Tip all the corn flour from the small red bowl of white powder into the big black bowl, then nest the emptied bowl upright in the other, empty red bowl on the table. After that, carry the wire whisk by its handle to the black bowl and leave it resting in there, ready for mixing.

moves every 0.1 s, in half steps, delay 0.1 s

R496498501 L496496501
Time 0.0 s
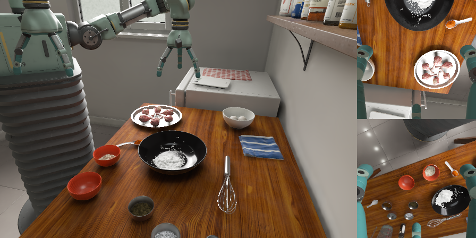C528 R410540401500600500588500547142t500418647i571541647m429541647e349496368 L501555455500600500411500454142t500582647i571459647m429459647e483494523

R487498495
R473498489
R454498478
R436498470
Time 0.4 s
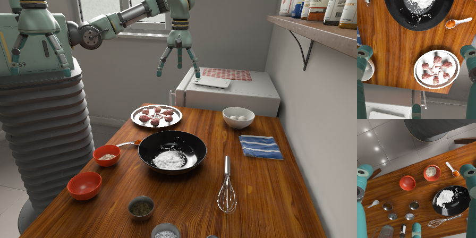C528 R408540400500600500588500547142t500418647i571541647m429541647e348496368 L501555455500600500411500454142t500582647i571459647m429459647e483494523

R423498463
R415498459
R412496457 L497498503
R411496458
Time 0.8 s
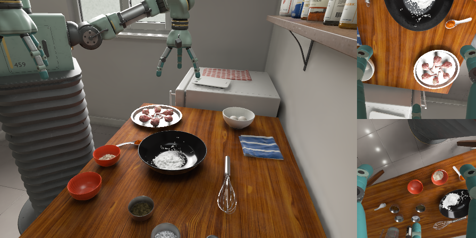C528 R395540393500600500589500547142t500418647i571541647m429541647e336496362 L501555455500600500411500454142t500582647i571459647m429459647e483494523

R415496459
R420498462
R432498466
R444498473
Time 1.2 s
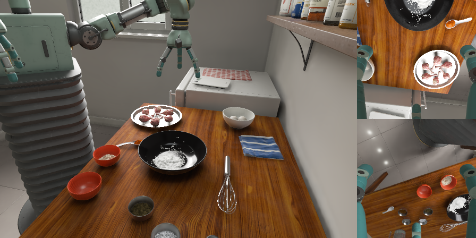C528 R380540386500600501589500547142t500418647i571541647m429541647e320497358 L501555455500600500411500454142t500582647i571459647m429459647e483494523

R462498483
R479498492
hold
hold
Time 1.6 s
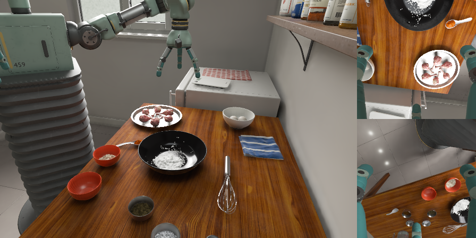C528 R374540383500600501588500547142t500418647i571541647m429541647e312498357 L501555455500600500411500454142t500582647i571459647m429459647e483494523

hold
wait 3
R494496503
L499496501
hold
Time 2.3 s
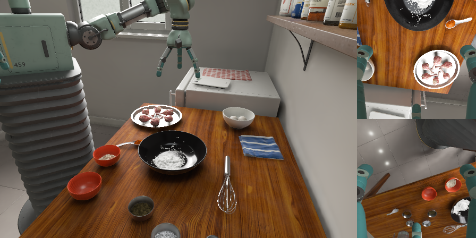C528 R374540383500600500588500547142t500418647i571541647m429541647e311498357 L501555455500600500411500454142t500582647i571459647m429459647e483494523

hold
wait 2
L496500504500498500500
L497504508499496501500
L497514514500492503500
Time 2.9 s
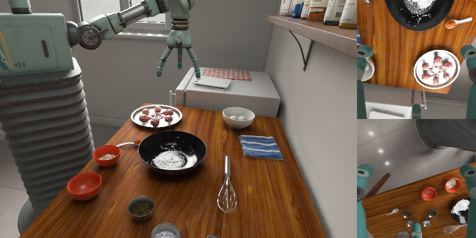C528 R374539383500600500588500547142t500418647i571541647m429541647e311497357 L501555455500600500412500453142t500582647i571459647m429459647e483494523

L498524521498488504500
L497534523498482507500
L494544525497478508500
L487554524497476511500
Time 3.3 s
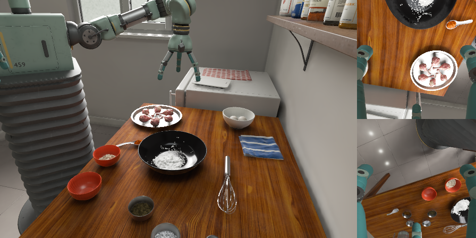C528 R374539383500600500588500547142t500418647i571541647m429541647e311497357 L501560458496600499416496446142t500582647i571459647m429459647e483499527

L480566519497476514500e514580520
L471574511498476516500e515588513
L463582499498476518500e517598503
L454584486499478520500e519604491
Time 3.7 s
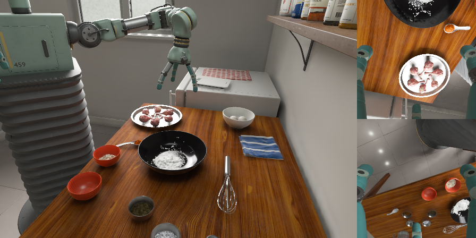C528 R374539383500600500588500547142t500418647i571541647m429541647e311497357 L497572461488599496425488434142t500582647i571459647m429459647e485511531

L441586470499482520500
L429584454502486520500e521616461
L418578440502490517500e518614447
L410568423502496514500e519610424
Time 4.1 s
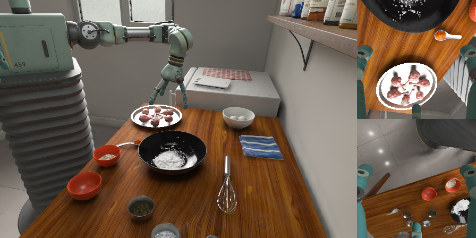C528 R374539383500600500588500547142t500418647i571541647m429541647e311497357 L487588455476597494435480426142t500582647i571459647m429459647e488529529

L403556412504500510500e518594406
L399544405504504507500e516580391
L397530405504506502500e512564381
L398518407503510497500e506548373
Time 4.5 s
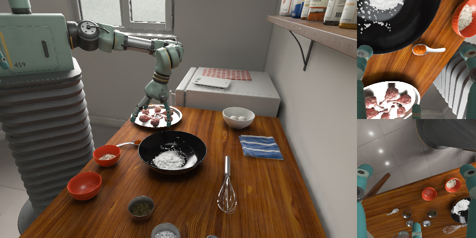C528 R374539383500600500588500547142t500418647i571541647m429541647e311498357 L473597441471595496437478426142t500582647i571459647m429459647e491546514

L399506411503512492500e504532370
L405496417502512487500e499514368
L411492427502512484500e495496370
L420486436499512482500e492484381
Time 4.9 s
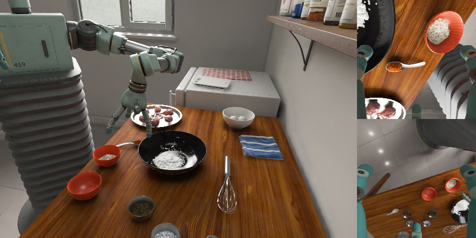C528 R374540383500600500588500547142t500418647i571541647m429541647e311497357 L453600423475597501431483430142t500582647i571459647m429459647e492553491

L429484446499512479500e486474384
L439482453499512479500e484470396
L450482462498510480500e483464409
L460482469496508482500e482468426
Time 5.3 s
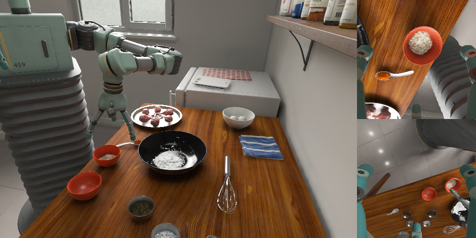C528 R374539383500600500588500547142t500418647i571541647m429541647e311497357 L442598413488599502424492436142t500582647i571459647m429459647e490549470

L470484477496506482500e485470440
L475486482498504486500e486474450
L483490488497504489500
L489492494
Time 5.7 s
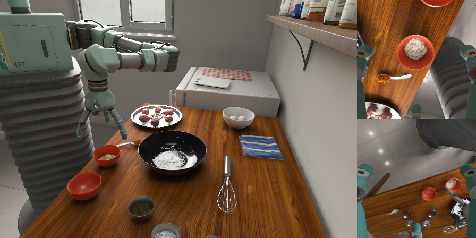C528 R374539383500600500588500547142t500418647i571541647m429541647e311497357 L437595409498600500421499438142t500582647i571459647m429459647e487543459

hold
L497496500
hold
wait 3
L497496503
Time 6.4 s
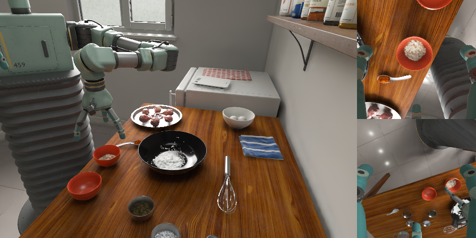C528 R374539383500600500588500547142t500418647i571541647m429541647e311497357 L436595408500600500421500439142t500582647i571459647m429459647e487542456

hold
hold
L499496501
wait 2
L500510500t500495500i495503500m504503500
L501524501
L504544502t500495500i496502500m504502500
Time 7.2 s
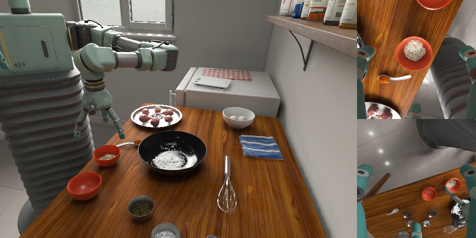C528 R374539383500600500588500547142t500418647i571541647m429541647e311497357 L436595408500600500421500439141t500579647i568461647m432461647e487542456

L504558502t500497500i497502500m504502500
L504562502t500497500
L503558500t500499501i496502501m504502501
L500548500t500488503i483510503m516509503
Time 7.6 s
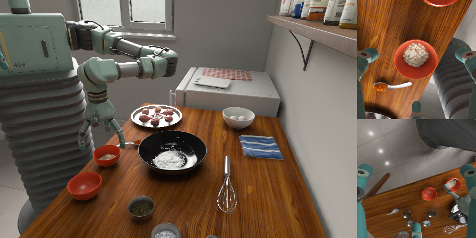C528 R374539383500600500588500547142t500418647i571541647m429541647e311497357 L437605408500600500421500439131t500574647i564463647m436463647e486547458

L499538501t500498501i496502501m504502501
L499520501t500490501i488507501m513507501
Lt500505498i509495498m492495498
hold
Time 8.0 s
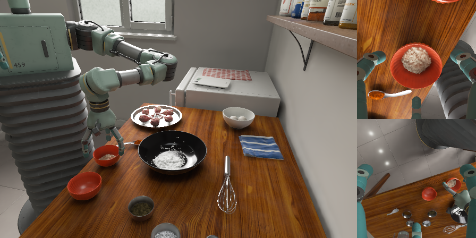C528 R374539383500600500588500547142t500418647i571541647m429541647e311497357 L437612408500600500421500439109t500566649i553470649m447469649e486552459

L499498501i510494498
hold
L499500501t500492499i498501499m502501499
L497506500t500490499
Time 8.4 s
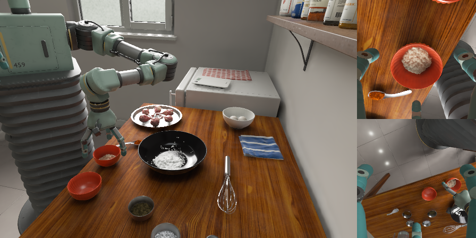C528 R374539383500600500588500547142t500418647i571541647m429541647e311497357 L437612408500600500421500439129t500573647i563464647m438464647e486552459

L497514500t500494500i497502500m503502500
L497520500i496502500m504502500
L497524503t500501500i496502500m504502500
L498520504i496502500m504502500
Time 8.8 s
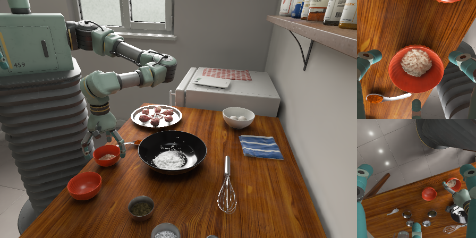C528 R374539383500600500588500547142t500418647i571541647m429541647e311497357 L437615408500600500421500439116t500565647i558466647m442466647e485553459

L499516501t500499500i496502500m504502500
L500510500t500497500i496502500m504503500
L499506501i496502500m504503500
Lt500497500i496502500m504503500
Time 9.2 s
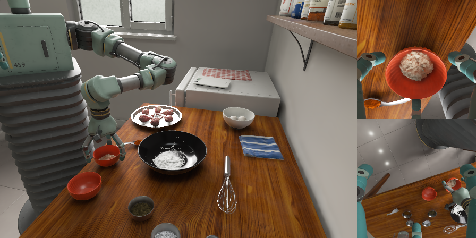C528 R374539383500600500588500547142t500418647i571541647m429541647e311497357 L437618408500600500421500439108t500563647i554469647m447469647e485555459

Lt500497500i496503500m504502500
Lt500497500i496503500m504502500
Lt500497500i496503500m504502500
Lt500497500i496502500m504502500
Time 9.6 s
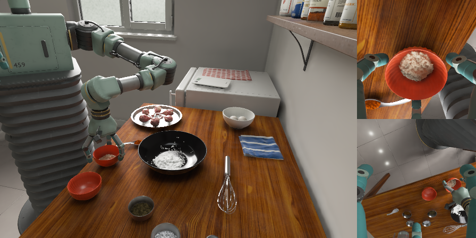C528 R374539383500600500588500547142t500418647i571541647m429541647e311497357 L437618408500600500421500439099t500559647i549472647m451472647e485555459

Lt500496500i496502500m504502500
Lt500496500i496502500m504503500
Lt500496500i496502500m504503500
Lt500497500i496502500m504503500
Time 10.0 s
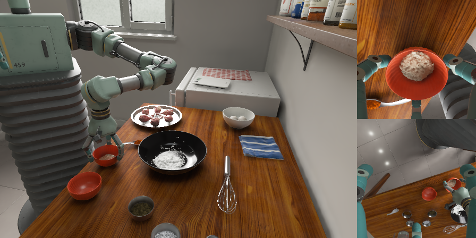C528 R374539383500600500588500547142t500418647i571541647m429541647e311497357 L437618408500600500421500439090t500555647i545474647m455474647e485555459

Lt500501500i499500500m501500500
Lt500497500i494504499m507503499
Lt500491500i488507499m512507499
Lt500488499i485509498m515509498
L499494501i485508498
L500482500m514508498
L503464500
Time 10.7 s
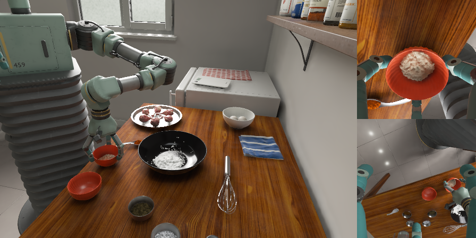C528 R374539383500600500588500547142t500418647i571541647m429541647e311497357 L437618408500600500421500439085t500553646i543475646m458476647e485555459

L511446500494500505500
L518436502488500514500
L530430502481500524500
L541428503475500532500
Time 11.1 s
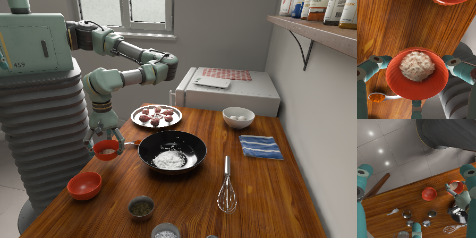C528 R374539383500600501588500547142t500418647i571541647m429541647e311497357 L439611408497600497421496439085t500553646i543475646m458476647e487551462

L551432501474500536500
L558436500472500537500
L565444499472500537500
R497498500 L571450499472498537500
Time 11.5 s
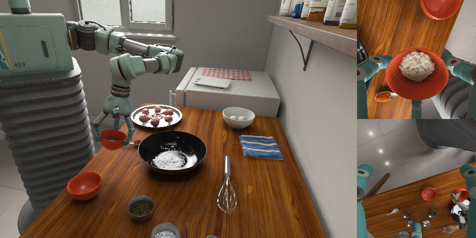C528 R374539383500600500588500547142t500418647i571541647m429541647e311497357 L447599407477596482424471442085t500552646i543475646m458476647e492549480

L574458499472498537500
L575462498471500536500
L578468498471500536500
L579472497471500536500
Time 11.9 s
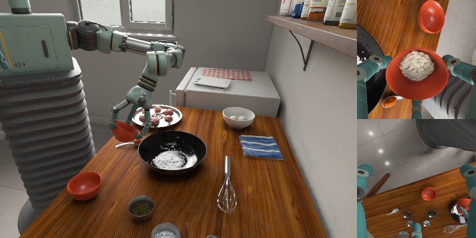C528 R374539383500600500588500547142t500418647i571541647m429541647e311497357 L459591407456583467434445449085t500552646i543475646m458476647e494547496

L578478498469500537500
L575482498469500537500
L572486498471500536500
L568490499471500536500
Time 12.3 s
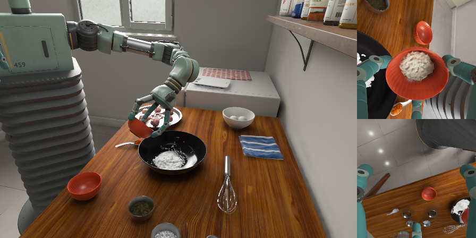C528 R374539383500600500588500547142t500418647i571541647m429541647e311497357 L473587406439564453449423461085t500552646i543475646m458476647e493549502

L558494497474500533500
L545498498477500528500
L526496498485500517500
hold
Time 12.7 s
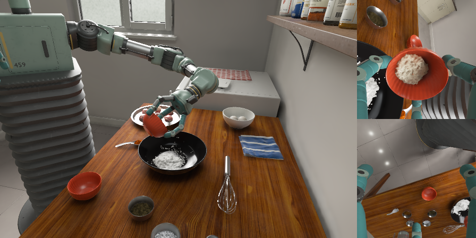C528 R374539383500600500588500547142t500418647i571541647m429541647e311497357 L484585405428542444467409475085t500552646i543475646m458476647e492554499

L499496501499500501500
hold
hold
hold
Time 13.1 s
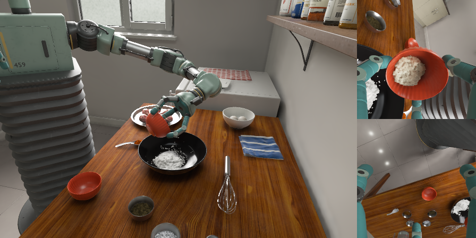C528 R374539383500600500588500547142t500418647i571541647m429541647e311497357 L486585405427537443470407477085t500552646i543475646m458476647e491555498

L499498501494500508500
L499498501488500517500
L499498501481500526500
L500498500477500530500
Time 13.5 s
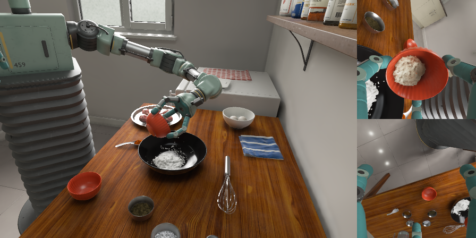C528 R374539383500600500588500547142t500418647i571541647m429541647e311497357 L486585405425533442474406480085t500552646i543475646m458476647e491557497

L500498500474500533500
L501500501472500535500i486510498m515508498
L500500503472500535500
L500500503474500533500
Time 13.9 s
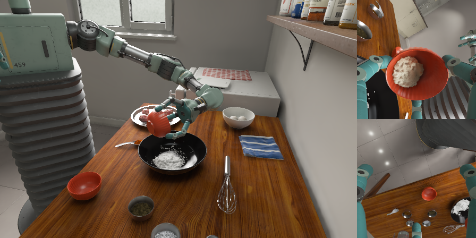C528 R374539383500600500588500547142t500418647i571541647m429541647e311497357 L487585405421509439493400495085t500552646i543475646m458476647e489564494

L501498504474500533500
L504496507474500533500
L508492512474500533500
L512484513475500532500
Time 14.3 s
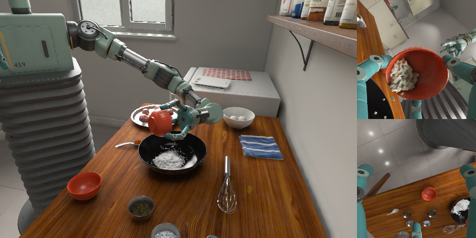C528 R374539383500600500588500547142t500418647i571541647m429541647e311497357 L488585405422482440514402511085t500553646i543476646m458476647e485571487

L514474515478500529500
L514466515481500526500
L514458517481500524500
L515452519480500525500
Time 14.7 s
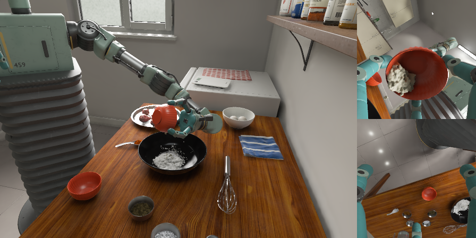C528 R374539383500600500588500547142t500418647i571541647m429541647e311497357 L491581408428460444531408524085t500553646i543476646m458476647e482575479

L518446522480500525500
L521446522481500526500
L522446523481500524500i485508498m514509498
L523448525481500524500
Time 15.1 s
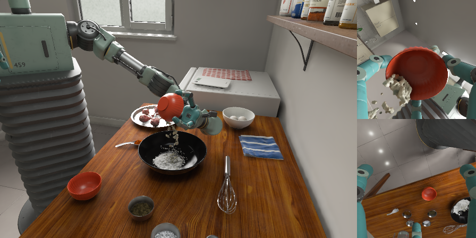C528 R374539383500600500588500547142t500418647i571541647m429541647e311497357 L495574411434445449543416534085t500553646i543476646m458476647e481576478

L525448526481500524500
L526452528482500525500
L525456526482500522500e489512488
L521464522485500519500e489516486
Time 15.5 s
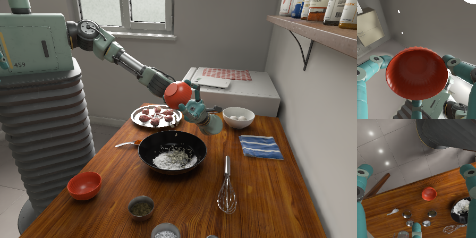C528 R374539383500600500588500547142t500418647i571541647m429541647e311497357 L501564415444429457556430544085t500553646i543475646m458476647e480577478

L511476514490500512500
hold
hold
hold
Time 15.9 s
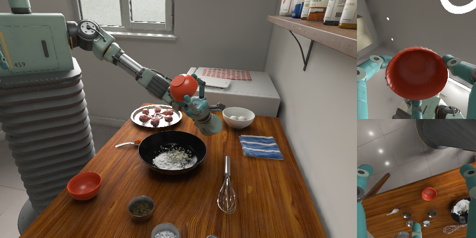C528 R374539383500600500588500547142t500418647i571541647m429541647e311497357 L505560418451421462562438548085t500553646i543475646m458476647e479579477

hold
hold
hold
L483506494504500493500
L472518485510500485500
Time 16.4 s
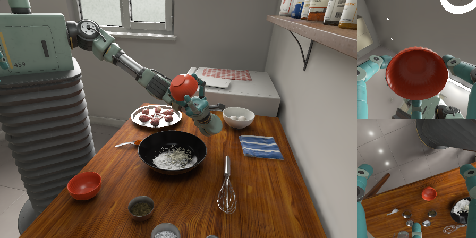C528 R374539383500600500588500547142t500418647i571541647m429541647e311497357 L505560418451421462562438548085t500553646i543475646m458476647e479579477

L460534475520500475500
L454542469525500468500
L451550469528500465500
L453550470526500464500
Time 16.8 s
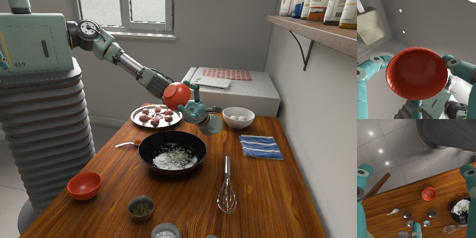C528 R374539383500600500588500547142t500418647i571541647m429541647e311497357 L499567413440435453552424540085t500553646i543475646m458476647e479578478

L458550473526500464500
L461548476528500463500
L465548478529500464500
L464546479528500465500
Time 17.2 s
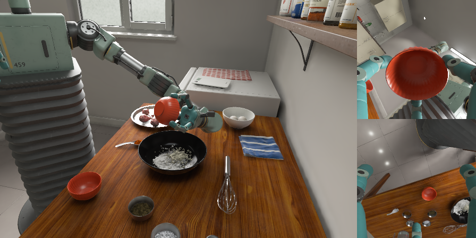C528 R374539383500600500588500547142t500418647i571541647m429541647e311497357 L491577408428458445533409526085t500553646i543475646m458476647e481577480

L465538481528500465500
L465524481526500464500
L465508481528500463500
L464498479528500463500
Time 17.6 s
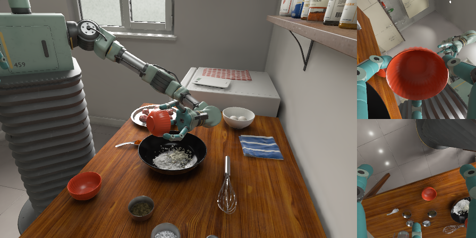C528 R374539383500600500588500547142t500418647i571541647m429541647e311497357 L486585404422484440513401510085t500553646i543475646m458476647e482575486

L462494481528500465500
L461492479528500465500
L457492478526500464500
L454490475526500464500
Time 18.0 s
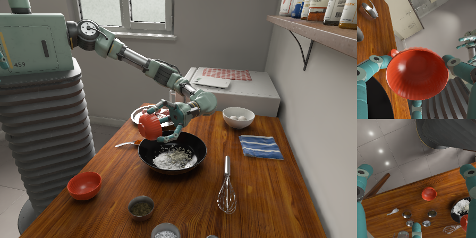C528 R374539383500600500588500547142t500418647i571541647m429541647e311497357 L479586400421511440491401493085t500553646i543475646m458476647e486570493

L450492473526500464500
L447490470526498464500
L443492469526500464500
L443492469528500465500
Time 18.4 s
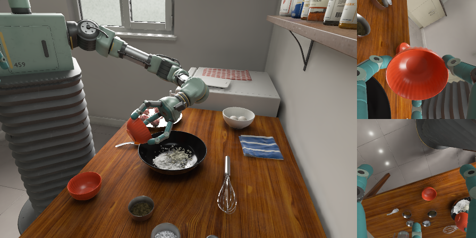C528 R374539383500600500588500547142t500418647i571541647m429541647e311497357 L471585395427538444470408477085t500553646i543475646m458476647e488564495

L441496467528500465500
L440498466528498465500
L437502466526500464500
L436504464526500464500
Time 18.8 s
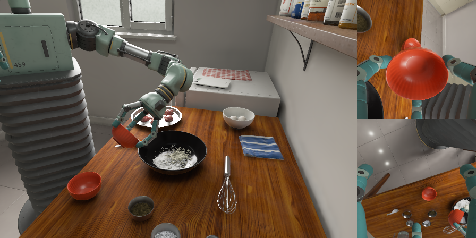C528 R374539383500600500588500547142t500418647i571541647m429541647e311497357 L463586390436559451453419464085t500553646i543475646m458476647e490559489

L436508464526500464500
L439510464526500464500
L440512466528500465500
L440514466528500465500
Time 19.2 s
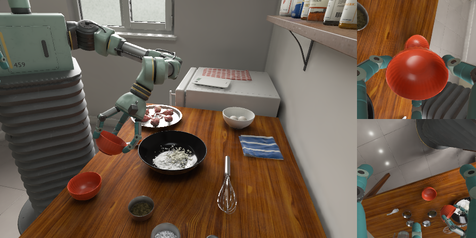C528 R374539383500600500588500547142t500418647i571541647m429541647e311497357 L451589383453581464436441451085t500553646i543475646m458476647e490554475

L441518467526500464500i486510498m514508498
L444520467526500464500
L447524470526500464500
L448526472526500464500
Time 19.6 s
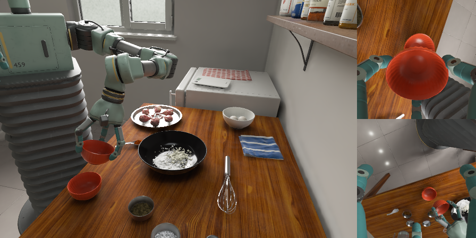C528 R374539383500600500588500547142t500418647i571541647m429541647e311497357 L442593377472594479426465443085t500553646i543476646m458476647e486549457

L453528473526500464500
L458530476526500464500
L464532479522500471500
L469532485515500478500
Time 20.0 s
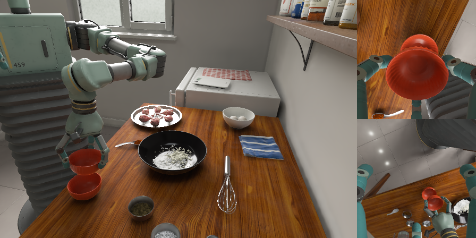C528 R374539383500600500588500547142t500418647i571541647m429541647e311497357 L435599373493600495421491439085t500553646i543476646m458476647e476543439

L480522491509500489500
L490510498503500494500
L499500501
hold
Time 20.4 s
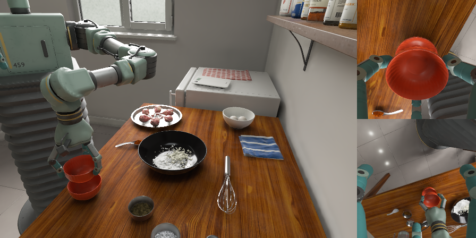C528 R374539383500600500588500547142t500418647i571541647m429541647e311497357 L432603371501600500421501439085t500553646i543476646m458476647e469542430

hold
L499510501
L499524501
L500538503i485508498
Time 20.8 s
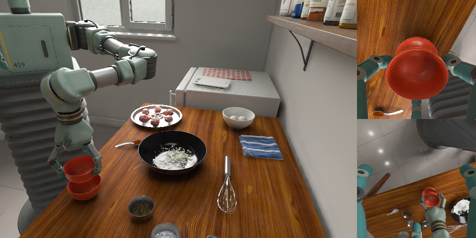C528 R374539383500600500588500547142t500418647i571541647m429541647e311497357 L432604371501600500421500439085t500553646i543476646m458476647e469542430

L500538503
L500536503
L499530501
L500522503
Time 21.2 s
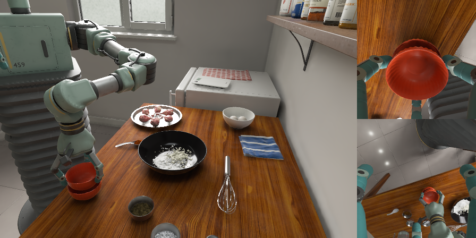C528 R374539383500600501588500547142t500418647i571541647m429541647e311497357 L432611371501600500421500439085t500553646i543475646m458476647e469546431

L500514503
L500508503
L499504501
hold
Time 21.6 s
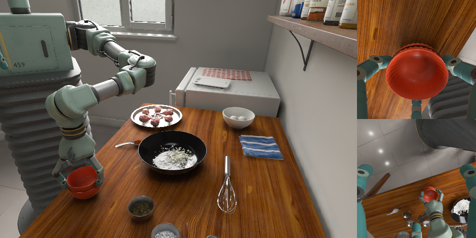C528 R374539383500600501588500547142t500418647i571541647m429541647e311497357 L432614371500600500421500439085t500553646i543475646m458476647e468548431

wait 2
Lt500493500i489507499m510507499
Lt500498500i496502500m504502500
Lt500501500i501500500m499500500
Lt500502500i502499500m498499500
Lt500503500i503498500m498498500
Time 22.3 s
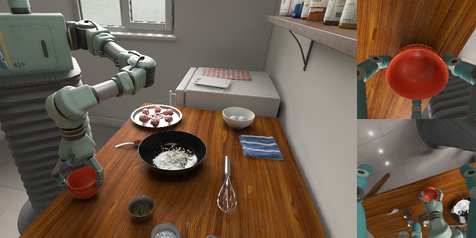C528 R374539383500600500588500547142t500418647i571541647m429541647e311497357 L432614371501600500421500439087t500554646i544475647m457475647e468549431

Lt500504500i503498500m497498500
Lt500508500i508495500m491495500
Lt500505500m492495500
hold
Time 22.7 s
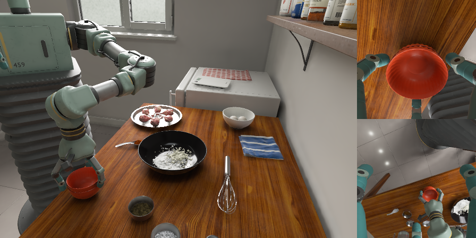C528 R374539383500600500588500547142t500418647i571541647m429541647e311497357 L432614371501600500421500439101t500561646i550471647m450472647e468549431

hold
hold
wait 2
L500492503
L500484503
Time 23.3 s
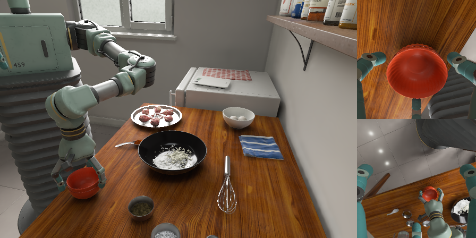C528 R374539383500600501588500547142t500418647i571541647m429541647e311497357 L432614371501600500421500439107t500562646i553469647m447469647e468549431

L500468503
L499452501
L499442501
L499440501
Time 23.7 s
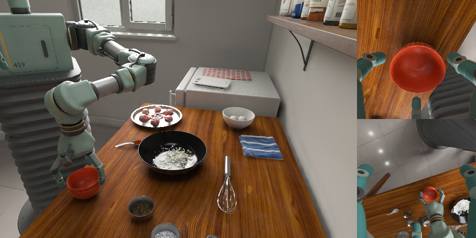C528 R374539383500600501588500547142t500418647i571541647m429541647e311497357 L432610371501600500421500439107t500562646i553469647m447469647e469546431

L499458501
L499476501
hold
hold
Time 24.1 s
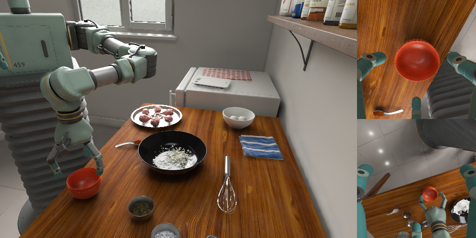C528 R374539383500600500588500547142t500418647i571541647m429541647e311497357 L432602371501600500421500439107t500562646i553469647m447469647e470541430

hold
L520494506500506497500t500492500i496502500m503502500
L541488511500514494500t500484500i490506500m510506500
L572482518500522492500t500487500i490506500
L591480524499526490500t500494500i490506500m510506500
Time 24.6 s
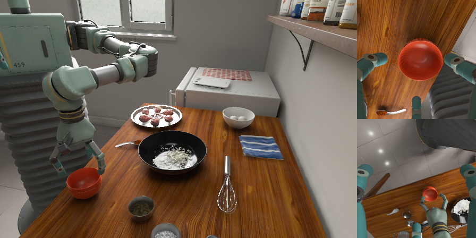C528 R374539383500600501588500547142t500418647i571541647m429541647e311497357 L435602372502600500419502442096t500554647i549471647m450471647e471539431

L608480527500528489500t500499500i490506500m510506500
L617480530500530489500t500498500i490506500m510506500e542474554
L622482530500528489500t500490500i490506500m510506500e538480552
L624484532500526489500t500488500i489506500m511506500
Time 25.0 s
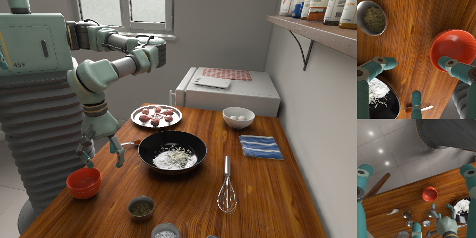C528 R374539383500600500588500547142t500418647i571541647m429541647e311497357 L452599376508600499410507456072t500547647i537479647m463479647e478534440

L624484532500526489500t500488500i495503500m505503500
L622488530502526490500t500495500i495503500m505503500
L622490530502524490500t500495500
L622492530500524492500t500498499i496502499m504502499
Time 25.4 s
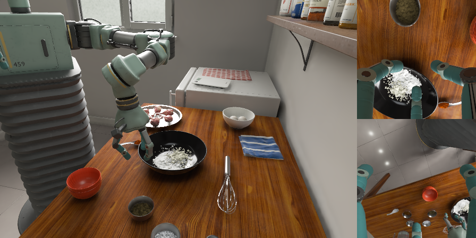C528 R374539383500600500589500547142t500418647i571541647m429541647e311497357 L475596381514599498405513471050t500534647i528484647m472484647e485530450

L622492530499524490500t500494498i492504497m508505497
L624496532499524490500t500499500i498501500m502501500
L624498529500524489500t500496500i495503499m505503499
L624500529500526489500t500501501i504498501m496498501
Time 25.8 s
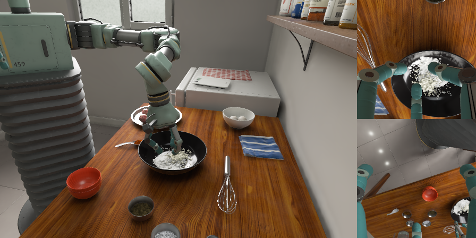C528 R374539383500600500588500547142t500418647i571541647m429541647e311497357 L497596386519598495403518485038t500529645i522487645m478487645e489528459

L622502530500528489500i504498501
L622506530499528487500
L621512532499530487500
L618518529499530487500
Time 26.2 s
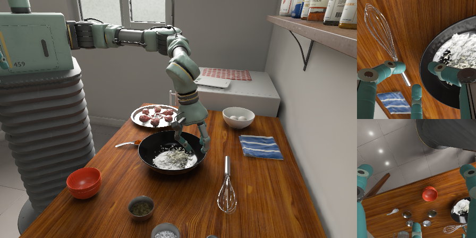C528 R374539383500600500588500547142t500418647i571541647m429541647e311497357 L517596390523597493403523499042t500530646i525486646m475486646e491529464

L608526527500524489500
L597530524500516492500
L573536519500510494500
L551534513
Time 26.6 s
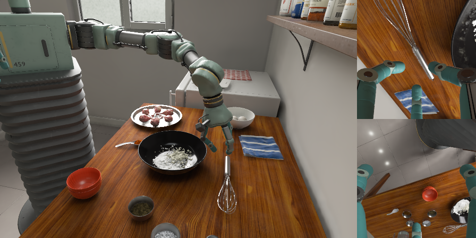C528 R374539383500600500588500547142t500418647i571541647m429541647e311497357 L540601395528595488406530516044t500530646i526485647m474485646e491533465

L524524508
hold
hold
hold
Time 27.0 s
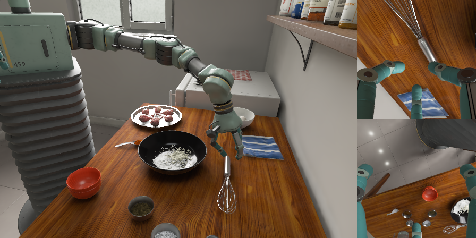C528 R374539383500600500588500547142t500418647i571541647m429541647e311497357 L547607397529595487407531518044t500530646i526485647m474485646e489537461

hold
hold
L496494501
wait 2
L493498504497502503500
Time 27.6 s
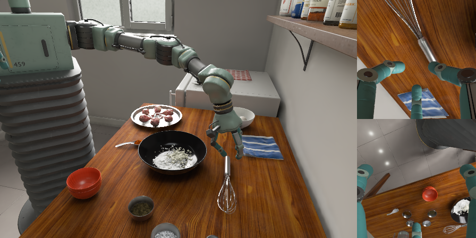C528 R374539383500600500588500547142t500418647i571541647m429541647e311497357 L547606397529595487407531518044t500530646i526485647m474485646e489537461

L493504507494504505500
L494514511491504508500
L495522510490504507500
L497530508493504504500
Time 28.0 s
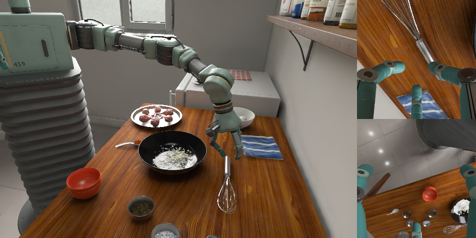C528 R374539383500600500588500547142t500418647i571541647m429541647e311497357 L547608397526595484406529519044t500530646i526485647m474485646e490538463

L496536504
L496538501
L496538501
L497534503
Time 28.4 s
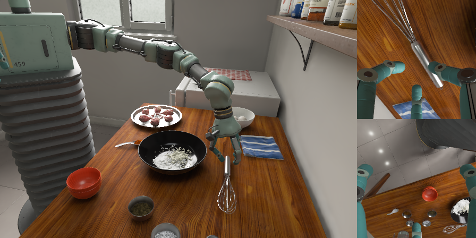C528 R374539383500600500588500547142t500418647i571541647m429541647e311497357 L547614398524595481406528520044t500530646i526485647m474485646e490542464

L497530503
L496522501
L496514501
hold
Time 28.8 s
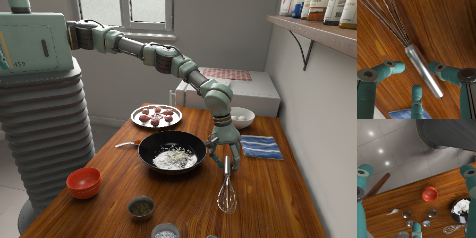C528 R374539383500600500588500547142t500418647i571541647m429541647e311497357 L547621398524595481406528520044t500530646i526485647m474485646e488545462

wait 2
L494496503
L494500503t500497499i495503499m504502499
L497504503t500498500i499501500m502501500
L497508503t500497500i495503499m504502499
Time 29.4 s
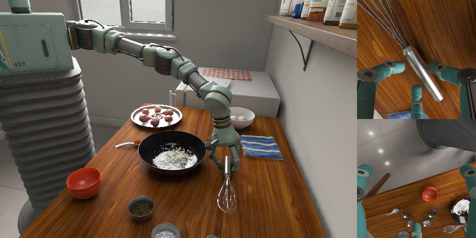C528 R374539383500600500588500547142t500418647i571541647m429541647e311497357 L547622398524595481406528520043t500530646i526485647m474485646e488546462

L496508501t500500501i501499501m500499501
L494510503m499499501
L496496501
Li501500500
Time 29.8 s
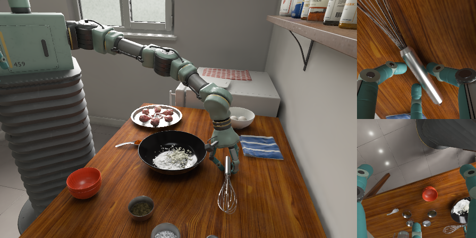C528 R374539383500600500588500547142t500418647i571541647m429541647e311497357 L547623398524595481406528519038t500526646i523486647m477486646e487547461

Lt500503501
L496496501
Lt500502501
hold
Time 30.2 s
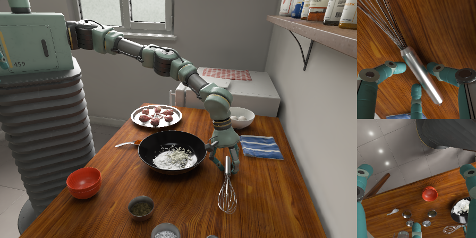C528 R374539383500600500588500547142t500418647i571541647m429541647e311497357 L547623398524595481406528520039t500527646i524486647m476486647e487547461

Lt500503501
L494494503
hold
L496492501
Lt500502500
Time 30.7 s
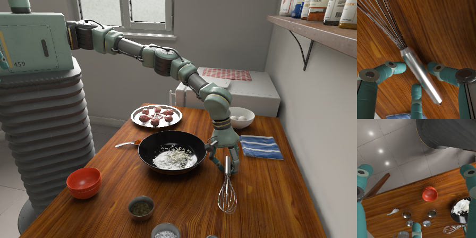C528 R374539383500600500588500547142t500418647i571541647m429541647e311497357 L547623398524595481406528520040t500528647i524486647m476486647e488547461

hold
Lt500499500
hold
Lt500497500i497501500m502502500
L494498503499500501500t500494500i495503500m504503500
Lt500494500m505503500
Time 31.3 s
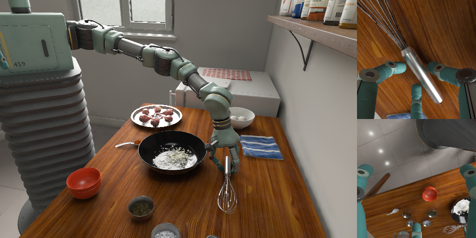C528 R374539383500600500588500547142t500418647i571541647m429541647e311497357 L547623398524595481406528520039t500528647i524486647m476486647e488547461

Lt500494500i495503500m505503500
L494498503i495503500m505503500
Lt500499499i495503499m501500499
Li494504499m500500499
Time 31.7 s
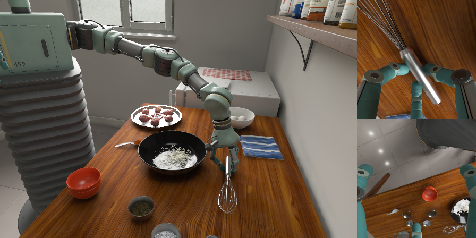C528 R374539383500600500588500547142t500418647i571541647m429541647e311497357 L547623398524595480406527519028t500523648i519489647m481489647e488547461

hold
Li495504499
Li495504499
Li495504499
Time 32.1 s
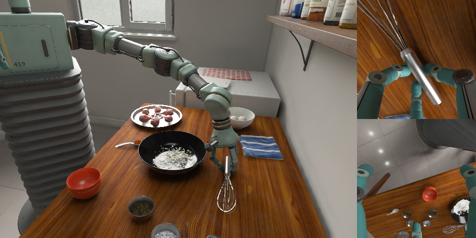C528 R374539383500600500588500547142t500418647i571541647m429541647e311497357 L546623398524595480406527519026t500524647i515490647m481489646e488547461

Li495505499
Li495505499
Lt500499500i495505499
Li494506499
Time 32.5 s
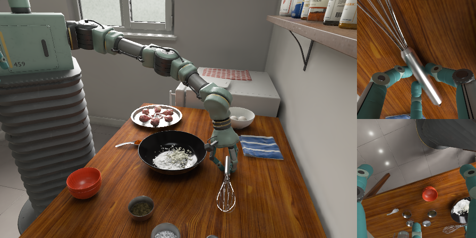C528 R374539383500600500588500547142t500418647i571541647m429541647e311497357 L546623398524595480406527519024t500524647i511491648m481489646e488547461

Li494506498
Lt500498499
Lt500494498i492507495m505503498
Lt500489496i487510491m511507495
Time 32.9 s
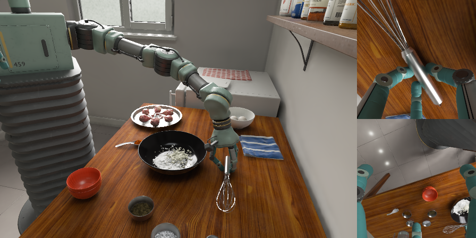C528 R374539383500600500588500547142t500418647i571541647m429541647e311497357 L546623398524595480406527519023t500525647i509492649m482489646e488547461

Lt500485494i483512488m514508493
L497494503i486512489m510506495
L497486503i491513492m504503498
L497476503i493514493m506504497
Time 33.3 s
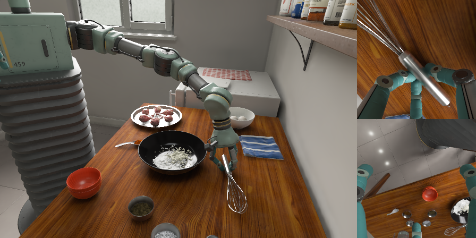C528 R374539383500600500588500547142t500418647i571541647m429541647e311497357 L546623398523595480406527519014t500524647i502492645m490493643e488547461

L494456503i494514493
L493436504
L491416508
L487404512501502501500
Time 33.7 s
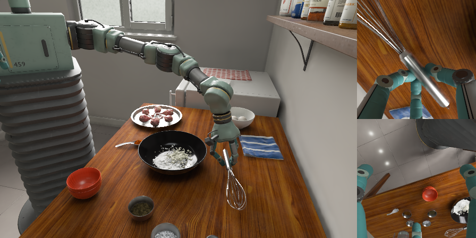C528 R374539383500600500588500547142t500418647i571541647m429541647e311497357 L546616398524595480406527519013t500524647i503492645m490494643e489544464

L478396523503504503500
L467394534508508506500i494515493m504504497
L449406551511512506500
L436424566513514507500
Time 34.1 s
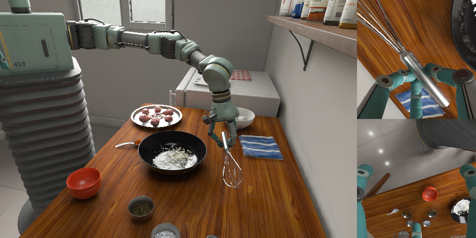C528 R374539383500600500588500547142t500418647i571541647m429541647e311497357 L543599403521596482406525523013t500524647i503493645m491494642e493533472

L424448580513514507500
L420464587514514509500i495515493m504505497
L416482588514514509500
L416492588514514509500
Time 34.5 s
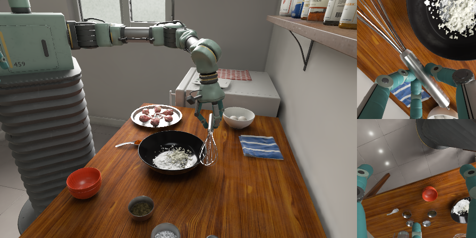C528 R374539383500600500588500547142t500418647i571541647m429541647e311497357 L530590417516598488408519533013t500524647i503493646m491494642e495526488

L416506588515514507500i496516494
L418516585517516509500
L433532569518518510500
L453544547517518512500
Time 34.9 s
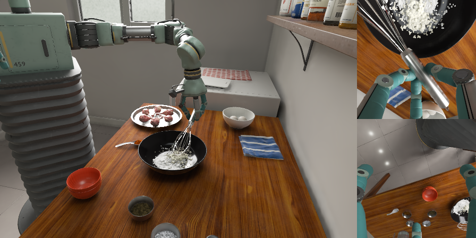C528 R374539383500600500588500547142t500418647i571541647m429541647e311497357 L515592432511599496410512543013t500525647i504494646m491494642e495525502

L475536523514514509500t500484493m502504498
L487520510
hold
hold
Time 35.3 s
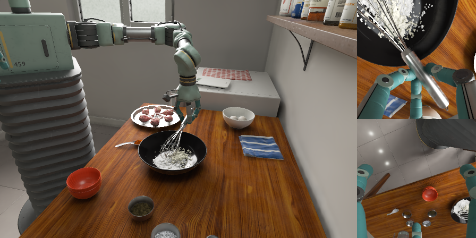C528 R374539383500600500588500547142t500418647i571541647m429541647e311497357 L511598436506600503413504550013t500525647i504494646m491494642e495527504

hold
L499496501
hold
L500502500
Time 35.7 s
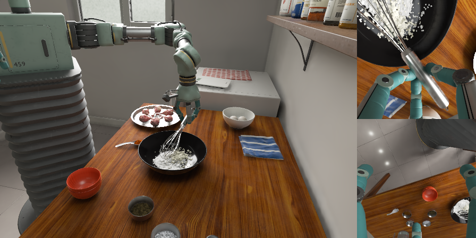C528 R374539383500600500588500547142t500418647i571541647m429541647e311497357 L511598437506600503413504550013t500525647i504494646m491494642e495527504

L499514501i496515494m501505498
L500528503
L498538504
L500540503
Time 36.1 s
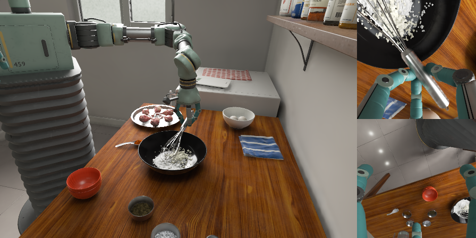C528 R374539383500600500588500547142t500418647i571541647m429541647e311497357 L511601437506600503413504550013t500525647i504494646m491494642e495528503

L499536501
L499530501
L497520500
L496512501
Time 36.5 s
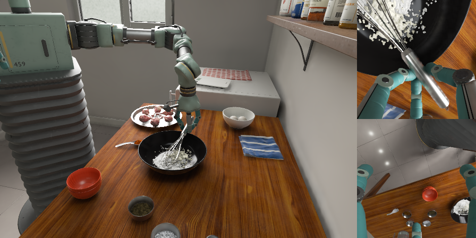C528 R374539383500600500588500547142t500418647i571541647m429541647e311497357 L512608437506600503413504550013t500525647i504494646m491494642e495530502

hold
Li496514495
hold
L499498501
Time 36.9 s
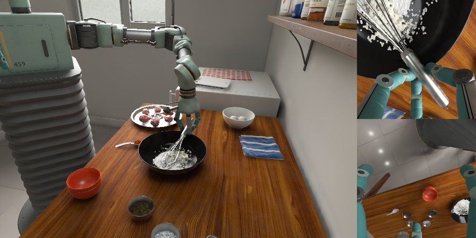C528 R374539383500600500588500547142t500418647i571541647m429541647e311497357 L512610437506600503413504550013t500525647i504494646m491494642e495531502

hold
Lm501506498
hold
hold
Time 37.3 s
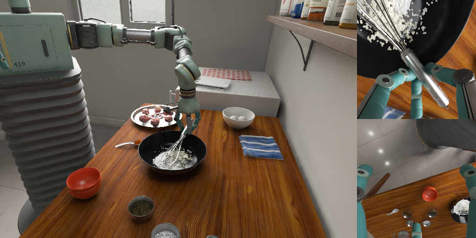C528 R374539383500600500588500547142t500418647i571541647m429541647e311497357 L512610437506600503413504550013t500525647i504494646m491495642e495531502

hold
Lt500490496i497506497m500503499
Lt500499500i500501500m500501500
Lt500501500i501500500m499499500
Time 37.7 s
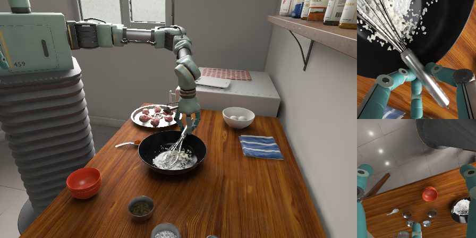C528 R374539383500600500588500547142t500418647i571541647m429541647e311497357 L512610437506600503413504550014t500525647i504493646m490494642e495531502

Lt500503500i503500500m498499500
Lt500504500i504499500m497499500
Lt500507499i511496500m492496501
Lt500515499i525489500m484491503
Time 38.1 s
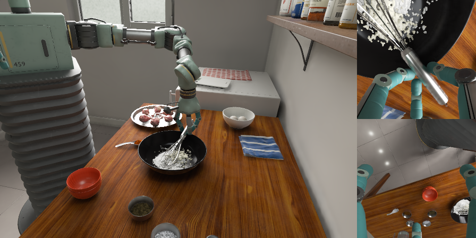C528 R374539383500600500588500547142t500418647i571541647m429541647e311497357 L512610437506600503413504550019t500528647i507492646m488493642e495531502

Lt500516499i522491500m485491503
Lt500512499i515494500m489494502
Lt500507500m494497502
L496492501t500503500m497498501
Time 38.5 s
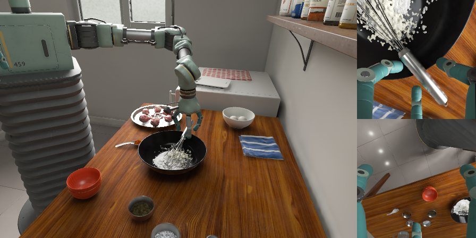C528 R374539383500600500588500547142t500418647i571541647m429541647e311497357 L512610437506600503413504550058t500545646i529483646m472484646e495531502

L497484500t500498501
L497470500t500493500m499499500
L497452500t500490500
L499436501t500492500
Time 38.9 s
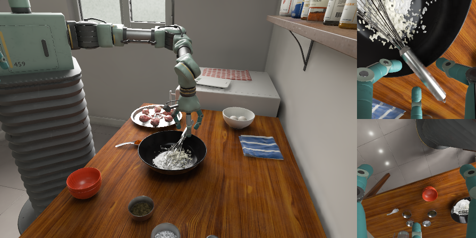C528 R374539383500600500588500547142t500418647i571541647m429541647e311497357 L512607437506600503413504550058t500542646i530482646m470483646e495530502

L499420501
L499416501
L496418501
L496430501
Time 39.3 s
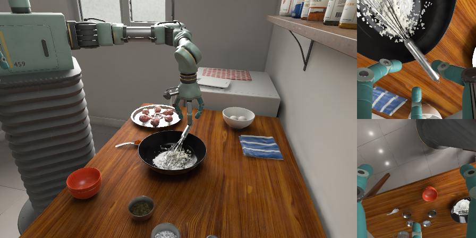C528 R374539383500600500588500547142t500418647i571541647m429541647e311497357 L512594437506600502413504550054t500535646i530482646m470483646e495527504

L497444500
L499462501
L499478501
hold
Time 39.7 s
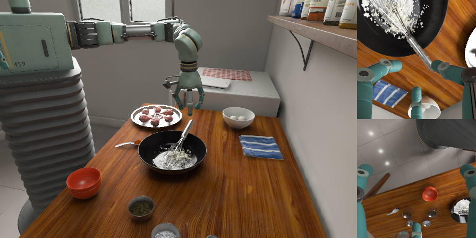C528 R374539383500600500588500547142t500418647i571541647m429541647e311497357 L512585437506600503413504550054t500535646i530482646m470483646e494524505

hold
hold
hold
hold
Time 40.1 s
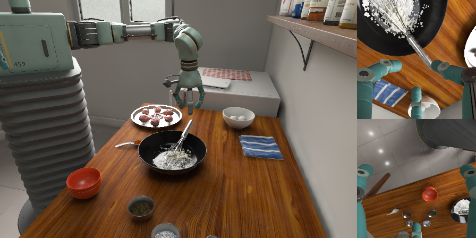C528 R374539383500600500588500547142t500418647i571541647m429541647e311497357 L512585437506600503413504550054t500535646i530482646m470483646e494523505

L497498500
hold
hold
hold
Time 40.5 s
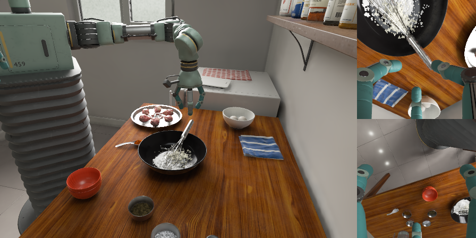C528 R374539383500600500588500547142t500418647i571541647m429541647e311497357 L512585437506600503413504550054t500535646i530482646m470483646e494523505

hold
hold
hold
hold
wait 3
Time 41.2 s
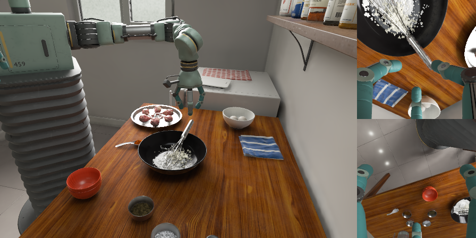C528 R374539383500600500588500547142t500418647i571541647m429541647e311497357 L512585437506600503413504550054t500535646i530482646m470483646e494523505

hold
hold
hold
hold
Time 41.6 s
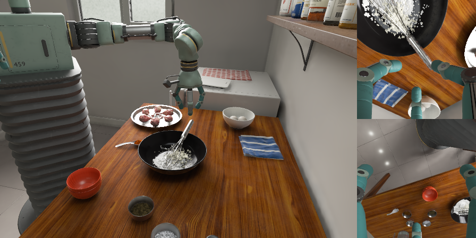C528 R374539383500600500588500547142t500418647i571541647m429541647e311497357 L512585437506600503413504550054t500535646i530482646m470483646e494523505

hold
hold
hold
hold
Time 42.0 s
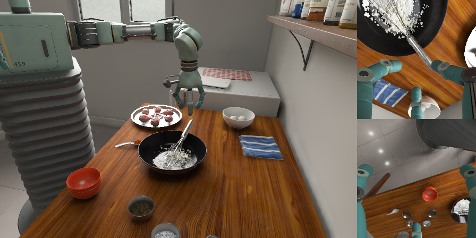C528 R374539383500600500588500547142t500418647i571541647m429541647e311497357 L512585437506600503413504550054t500535646i530482646m470483646e494523505

done
